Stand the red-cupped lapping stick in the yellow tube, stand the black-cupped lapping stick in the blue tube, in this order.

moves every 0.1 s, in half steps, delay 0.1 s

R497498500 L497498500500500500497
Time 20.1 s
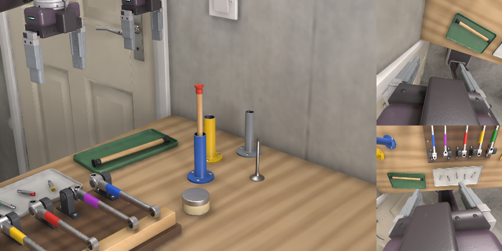C523 R438591519500600500441500419094e394480525 L470603613500600500441500419094e450479612

L502502490500502497500
L507508476500506492495
L516514462500514480500
L523518452501524466494
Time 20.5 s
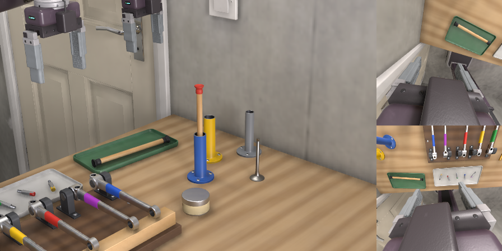C523 R438591519500600500441500419094e394480525 L473605609507600500437504423087e451480608

L528520443498526458500e509524463
L531520431491524453494e516536465
L532522427480520453500
L532522424467516457494
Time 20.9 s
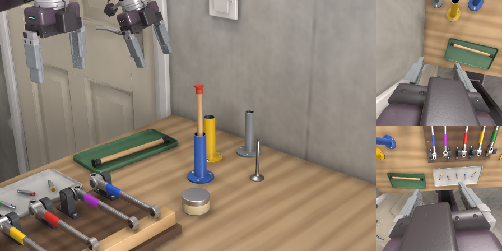C523 R438591519500600500441500419094e394480525 L479610597534594493429521433075e453485602

R497498500 L530522421457512461500
L528520420453510465495
L527518421450512468500
L524516421450512471494
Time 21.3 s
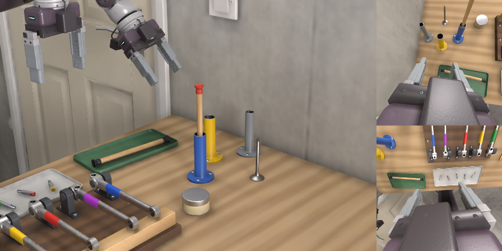C523 R438591519500600500441500419094e394480525 L486615580556574463429520433064e458500600

L523516423448512472500
L521514427448512472495
L520512431450514474500
L518512432452516477497
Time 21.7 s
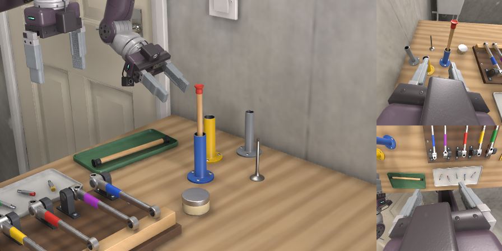C523 R438591519500600500441500419094e394480525 L493619561563539433425508434053e463528600

L512510444459514481500
L508506459468508487500
L503502477480502491500
L499500490
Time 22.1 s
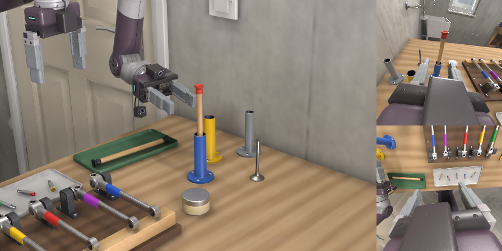C523 R438591519500600500441500419094e394480525 L495621552561516422421500438050e462542598

L497498497499500499500
hold
L499498501
hold
hold
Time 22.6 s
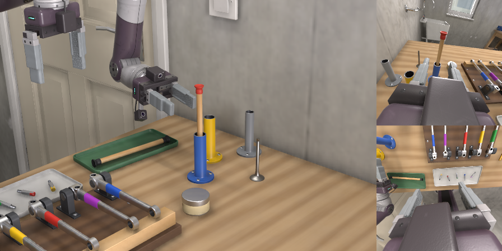C523 R438591519500600500441500419094e394480525 L496621552561514422421500438050e461545597

L496496501
hold
hold
L497498497499500499496
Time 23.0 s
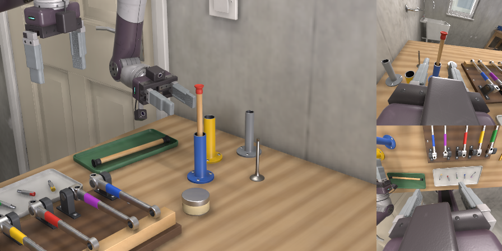C523 R438591519500600500441500419094e394480525 L495621552561514422421500438050e461544597

L504504487
L515510478500500500492
L525518465499500501500
L529520455
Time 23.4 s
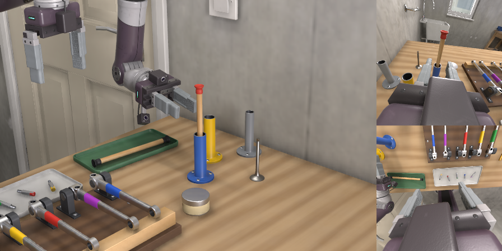C523 R438591519500600500441500419094e394480525 L499624547561513422421500438038e461548593

L526518461
L520510469
L517504475500500500500
L516502479
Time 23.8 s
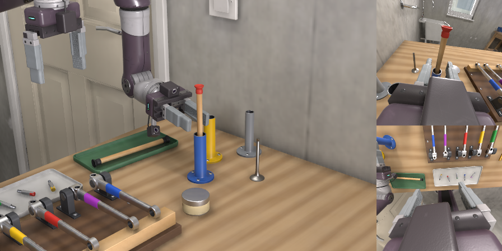C523 R438591519500600500441500419094e394480525 L504627540561513422421499438038e460551589

L507500487
hold
hold
L497498500500500500462
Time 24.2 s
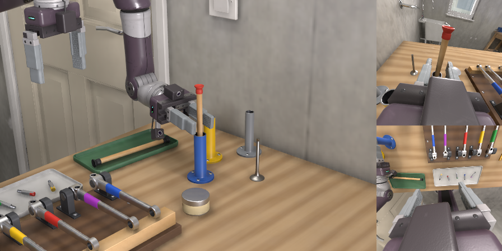C523 R438591519500600500441500419094e394480525 L506627538561513422421499438038e459552587

hold
hold
hold
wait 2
L497476500
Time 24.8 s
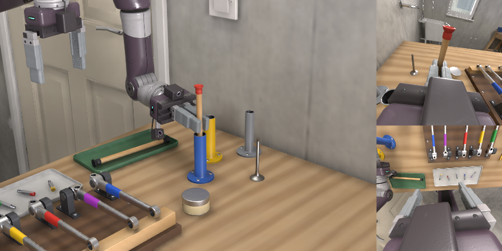C523 R438591519500600500441500419094e394480525 L506627538561513422421499439011e459552587

L496452501
L497424500
L496402499
L497390497
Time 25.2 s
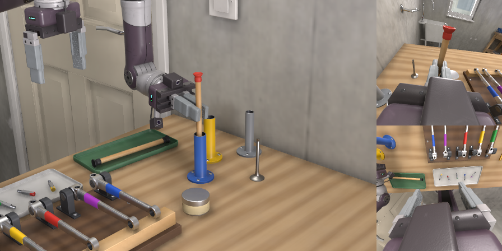C523 R438591519500600500441500419094e394480525 L506618538561513422421499438011e461543587

L499392501
L501408524
L505432551
L507462571
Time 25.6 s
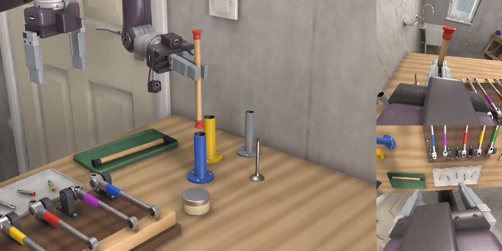C523 R438591519500600500441500419094e394480525 L506595542561513422421499438011e462518592

L510486579
L509504575
L507516562
L504526541
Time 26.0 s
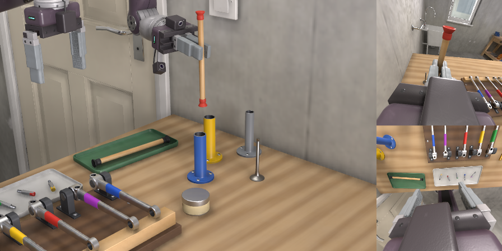C523 R438591519500600500441500419094e394480525 L508593558561512422421499439011e464519606

L501528521
L497516508
L496504501
hold
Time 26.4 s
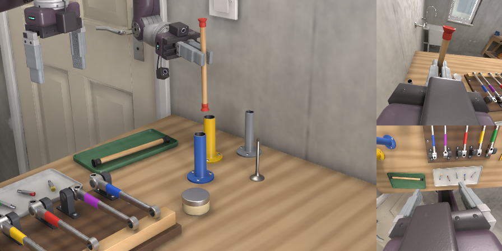C523 R438591519500600500441500419094e394480525 L509598562561512422421499439011e465523608

hold
hold
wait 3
L496496499
hold
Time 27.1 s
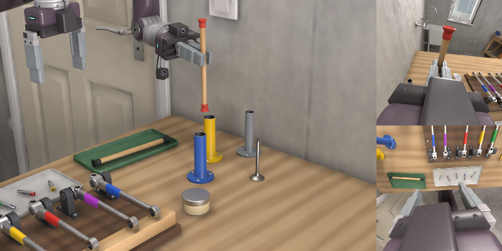C523 R438591519500600500441500419094e394480525 L509598562561513422421499438011e465523608

hold
hold
L503504500
L507510499
L509512497501498501500
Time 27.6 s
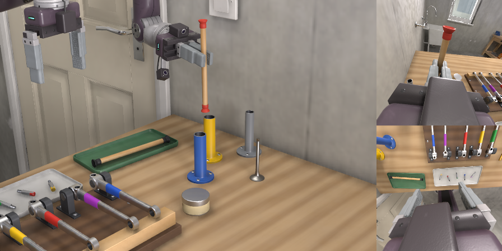C523 R438591519500600500441500419094e394480525 L510600562561512422421499439011e465524608

L509512497504498501500
L507510499
L506510500
L501510501500500500500
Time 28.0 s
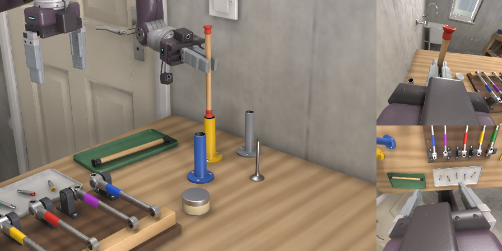C523 R438591519500600500441500419094e394480525 L512602562561514422421499438011e465526607

L497510500
hold
hold
L497498500
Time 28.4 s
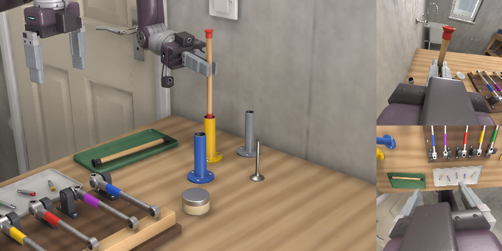C523 R438591519500600500441500419094e394480525 L512604562561514422421499438011e465528607

hold
hold
hold
L497518500
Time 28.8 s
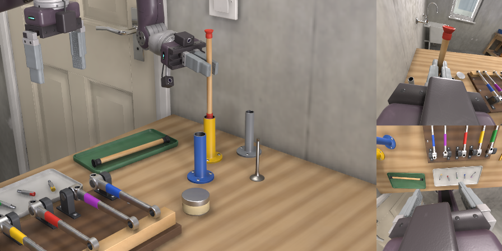C523 R438591519500600500441500419094e394480525 L512604562561514422421499438011e465528607

L497542500
L497562500
L497574500
L497574500
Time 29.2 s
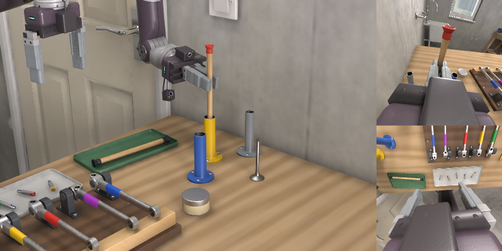C523 R438591519500600500441500419094e394480525 L512617562561514422421499439011e465541608

L497562500
L496540501
L496522501
L497508500
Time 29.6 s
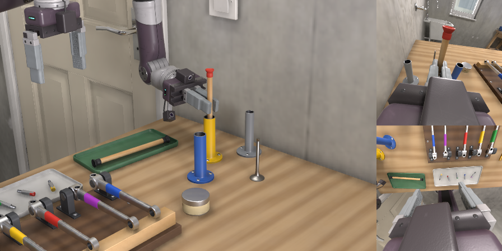C523 R438591519500600500441500419094e394480525 L512627562561514422421499438011e463552608

hold
L497500500
hold
L497500500500500500529
hold
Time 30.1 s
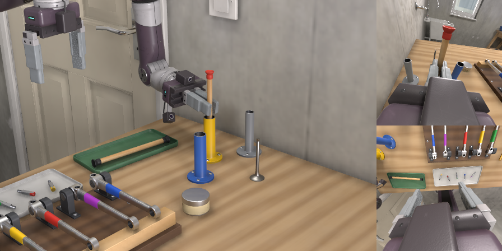C523 R438591519500600500441500419094e394480525 L512627562561514422421499438011e463552607

hold
hold
hold
hold
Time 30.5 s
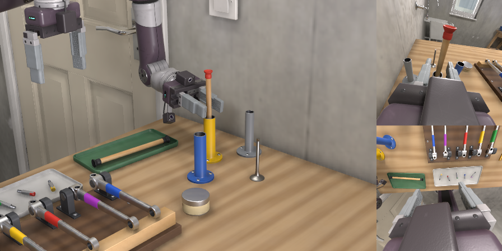C523 R438591519500600500441500419094e394480525 L512628562561514422421499438040e463552607

hold
L486492514
L473488529500500503500
L458492537504498518500
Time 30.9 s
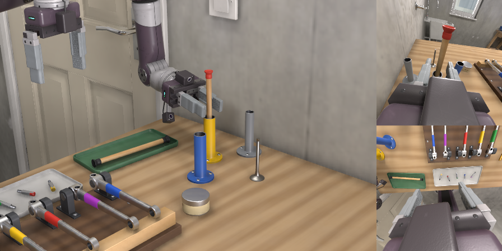C523 R438591519500600500441500419094e394480525 L510627564561514422422499438040e463550610

L448500536508494534500
L451506525511488545500
L457514511512484553500
L460518505516482554500
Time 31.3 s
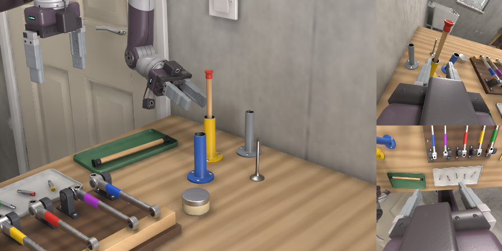C523 R438591520500600500441500419094e394480525 L502627570560532427427485434040e464540613

L462520504517480553500
L460520502518474550500
L460520502520472547500
L458520502525470546500
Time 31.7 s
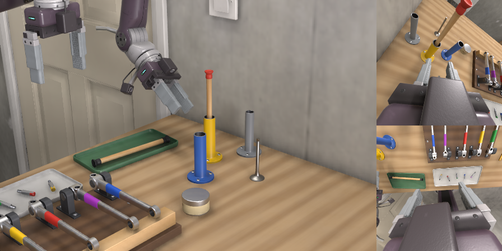C523 R438591519500600500441500419094e394480525 L493633571551565444452468419040e464525603

L458520502528468543500
L458520502529466539500
L458518502530464537500
L458516502529462539500
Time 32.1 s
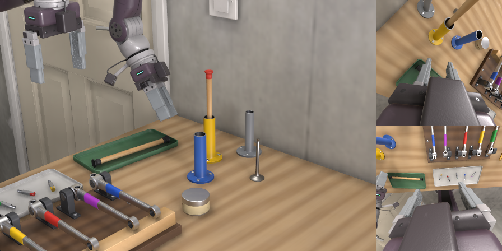C523 R438591519500600500441500419094e394480525 L484638572538588470482476405040e462517588

L458514502525462540500
L459512501518460541500
L463510499512460538500
L475504500509470527500
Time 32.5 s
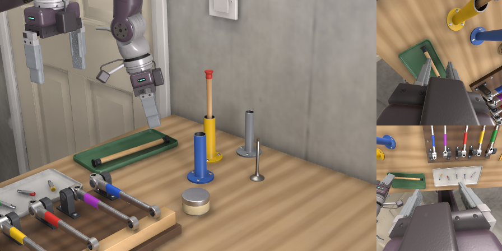C523 R438591519500600500441500419094e394480525 L477641573518598492512489401040e460515580

L484502498505484517500
Re501504499 L487502498503490511500e514502489
L490500498504490510500
L493500498504490510500
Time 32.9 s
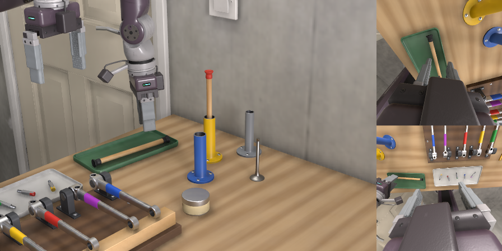C523 R438591519500600500441500419094e394480525 L473642573504600499529498404040e462515578

L489502500503490509500
L484502498503490509500
L484500501504488510500
L486500500501482510500
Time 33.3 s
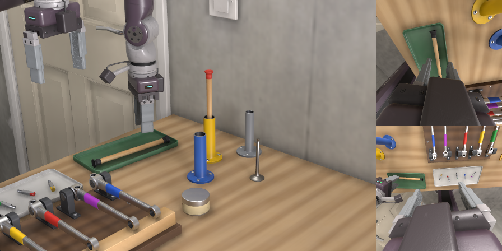C523 R438591519500600500441500419094e394480525 L471643573495600501537503407040e463516576

L484502498496474510500
L485504495493472510500
L487502493490474507500
L490500493487478501500
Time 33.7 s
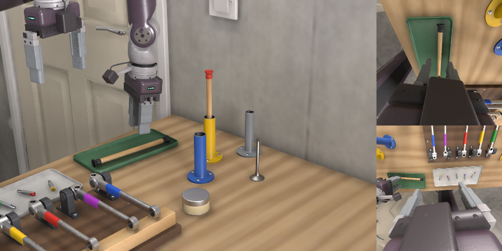C523 R438591519500600500441500419094e394480525 L468644572489599498552504414040e463518578

L493500496492486497500
L496498499497494497500
hold
hold
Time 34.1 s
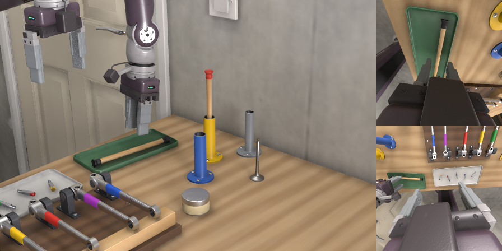C523 R438591519500600500441500419094e394480525 L467644572490599491561500421040e461518581

hold
hold
L496498501
Le523498495
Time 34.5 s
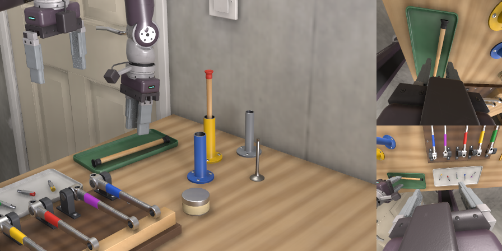C523 R438591519500600500441500419094e394480525 L467644572490599491561500421040e461518581

L496498501
hold
hold
L499514501500500500496
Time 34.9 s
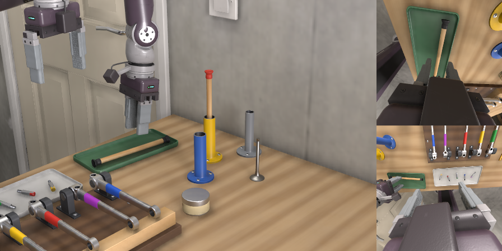C523 R438591519500600500441500419094e394480525 L467644572490599491561500421040e461518581

L499532504499498501491
L499542504
L499544504
L500536503
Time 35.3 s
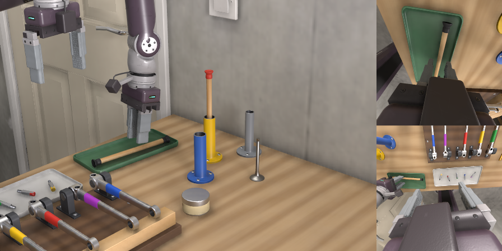C523 R438591519500600500441500419094e394480525 L467653573488599491562500421031e461527582

L499526501
L497516500
L497510500
hold
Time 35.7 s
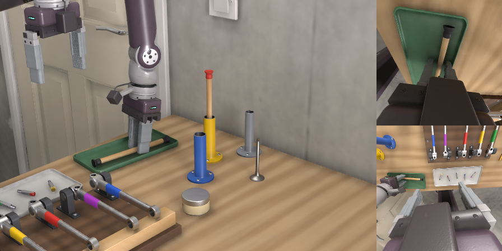C523 R438591519500600500441500419094e394480525 L467657573489599491562500421031e461531583

hold
hold
L497498500500498500469
hold
hold
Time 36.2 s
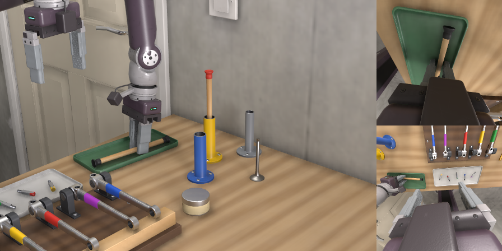C523 R438591519500600500441500419094e394480525 L467658573489599491562500422011e461532583

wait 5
L499498499
hold
hold
hold
L497480500
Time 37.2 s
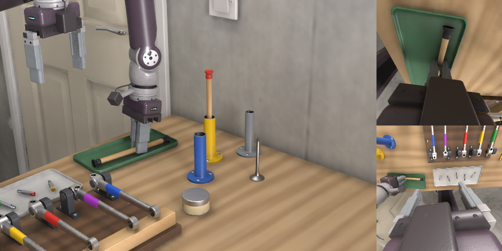C523 R438591519500600500441500419094e394480525 L467658573489599491562500422011e462532582

L497458500503504500500
L500438500510516502500
L500428500517530500500
L506434497513538490500
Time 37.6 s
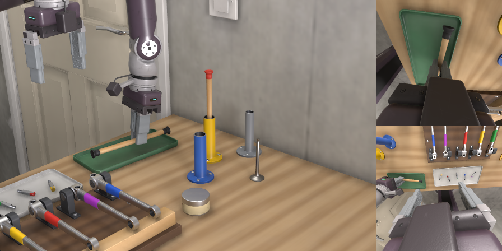C523 R438591519500600500441500419094e394480525 L468648573488599496556503417011e464520578

L513448493503542477500
L517458489495542469500
L517462486489542466500
L517464483485542464500
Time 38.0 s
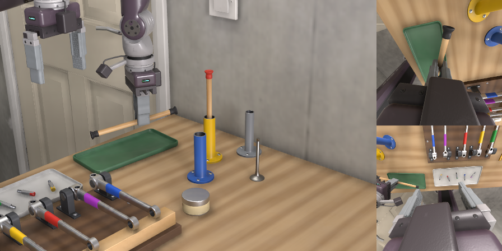C523 R438591519500600500441500419094e394480525 L471638571503600499531498405011e461511575

L520468481485540462500
Re501504499 L520470481484538463500e503492509
L520468481481536463500
L522466479477534461500
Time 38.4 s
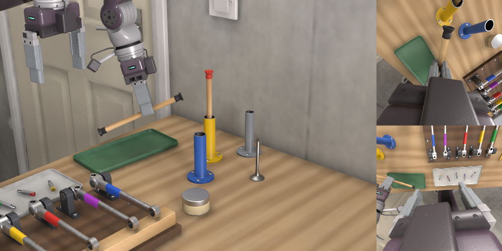C523 R438591519500600500441500419094e394480525 L476630566530593480494481402011e460506578

L523466478475534460500
L523462475477532459500
L523458475477530459500
L526454475478528454500
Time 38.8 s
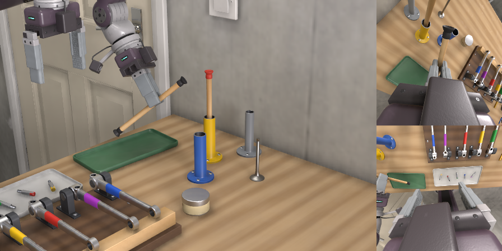C523 R438591519500600500441500419094e394480525 L481623562546579459467472410011e461509583

L527452474480526453500
L529448472481526452500
L532442469482524450500
L535432464484522449500
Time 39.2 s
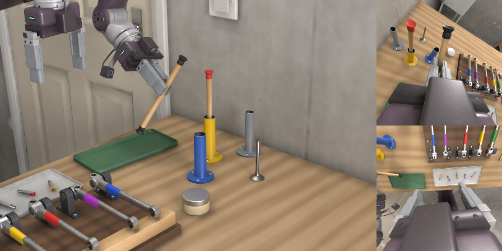C523 R438591519500600500441500419094e394480525 L487613556558553438440475424011e463514589

L540428458485522450500
L545440454488518456500
L545460454489512463500
L536486460493506476500
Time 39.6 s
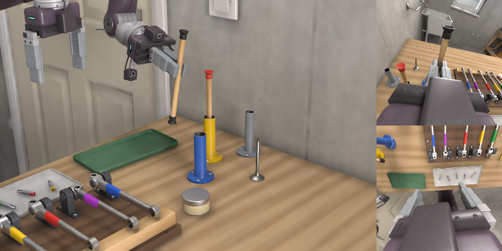C523 R438591519500600500441500419094e394480525 L497598545561521423422494437011e464518589

L525506471496500487500
L513508485
hold
hold
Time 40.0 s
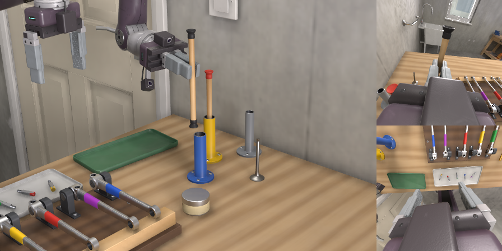C523 R438591519500600500441500419094e394480525 L502598540561514422421499438011e464521586

L497500500501500499500
hold
hold
L503502500
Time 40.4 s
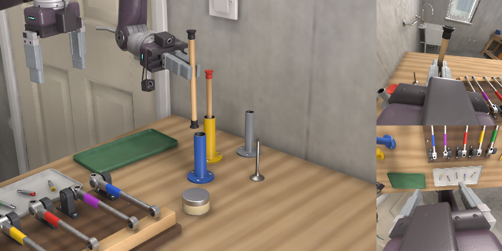C523 R438591519500600500441500419094e394480525 L502598540561514422421500438011e464522586

L507508499501500501500
L507512499
L509512497
L507512499
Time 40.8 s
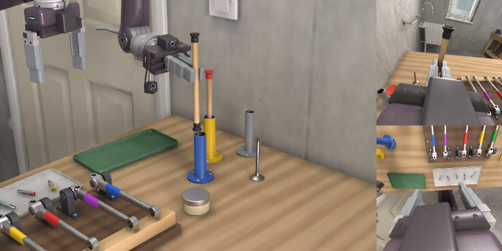C523 R438591519500600500441500419094e394480525 L504600540561514422421499438011e464523586

L506510497
L501510499
L497508500
L497504500
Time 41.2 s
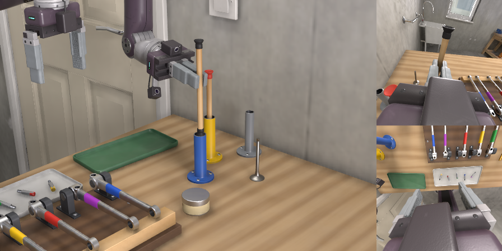C523 R438591519500600500441500419094e394480525 L505604539561515422421499438011e465527586

hold
hold
hold
L497518500
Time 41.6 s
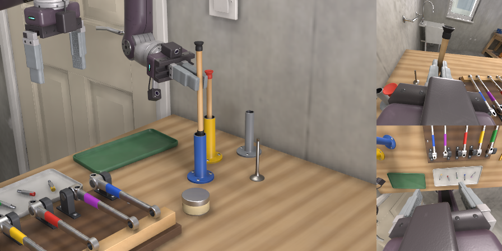C523 R438591519500600500441500419094e394480525 L505604539561515422421499438011e465527586

L497540500
L497562500
L497576500
L497572500
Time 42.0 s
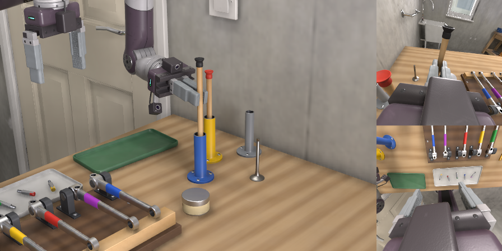C523 R438591519500600500441500419094e394480525 L505615539561514422421499439011e464536587

L496560501
L496542501
L496522501
L497508500
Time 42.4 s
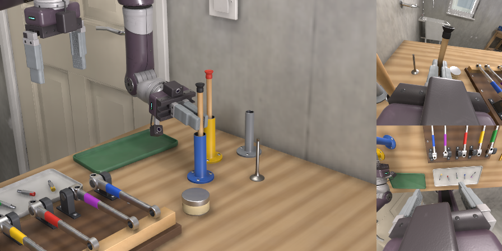C523 R438591519500600500441500419094e394480525 L505627539561514422421499438011e462550587

hold
hold
hold
L497502500501500501529
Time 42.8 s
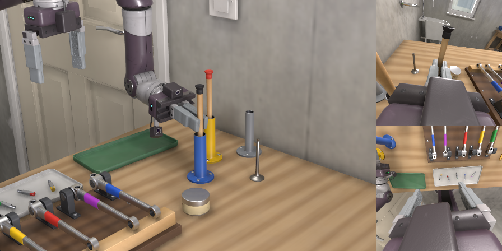C523 R438591519500600500441500419094e394481525 L505627539561514422421499438011e462551587

hold
hold
hold
L493492504500500497505
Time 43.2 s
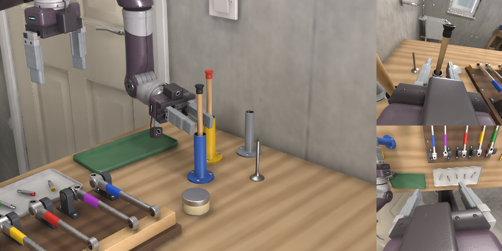C523 R438591519500600500441500419094e394480525 L505628539561515422421499438040e462551587

L486488514
L475482529500500500510
L462474545
L455466554500500500511
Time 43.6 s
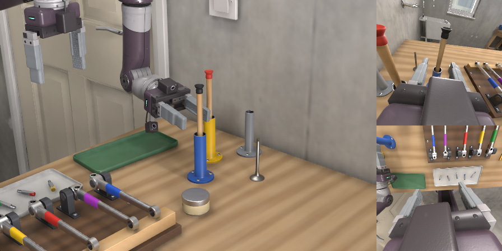C523 R438591519500600500441500419094e394480525 L502625544561515422421500438055e462549589

L452466557
L460472547499500499504
L471478533
L483486519
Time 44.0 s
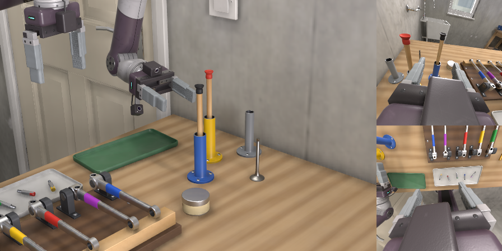C523 R438591519500600500441500419094e394480525 L493619555562515423422500438070e464542599

L491494508
hold
hold
hold
L484492504
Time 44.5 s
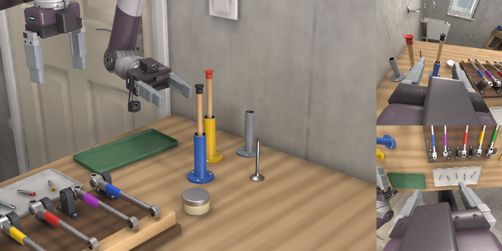C523 R438591519500600500441500419094e394480525 L492618557561515422422500438070e464541602

L472484508e508492509
Re500504500 L457478513e505488514
L447474517
L453476515
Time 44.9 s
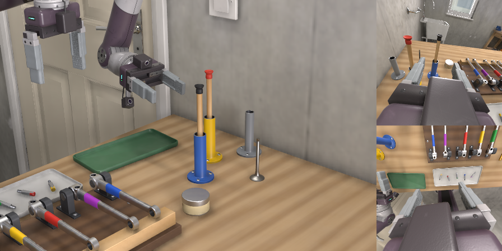C523 R438591519500600500441500419094e393481525 L486615559561515423422500438070e465539603

L466482511
L480490505
hold
L497498500500502500500
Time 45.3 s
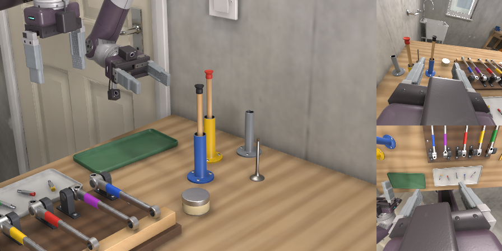C523 R438591519500600500441500419094e393481525 L479612562562515423422500438070e464538606

hold
L497498500
hold
hold
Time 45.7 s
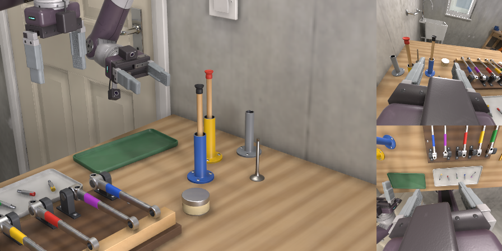C523 R438591519500600500441500419094e393481525 L479612562561515422421499438070e464538607

hold
hold
hold
hold
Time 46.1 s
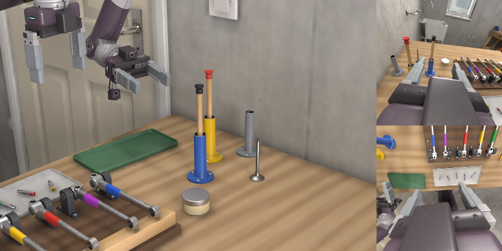C523 R438591519500600500441500419094e393481525 L479612562561515422421499438070e464538607

hold
hold
hold
hold
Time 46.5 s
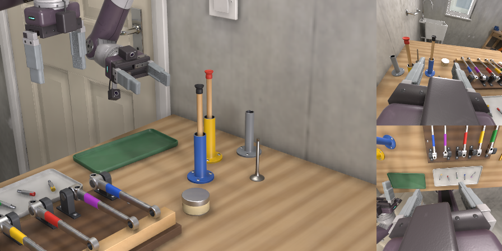C523 R438591519500600500441500419094e393481525 L479612562561515422421499438070e464538607

done
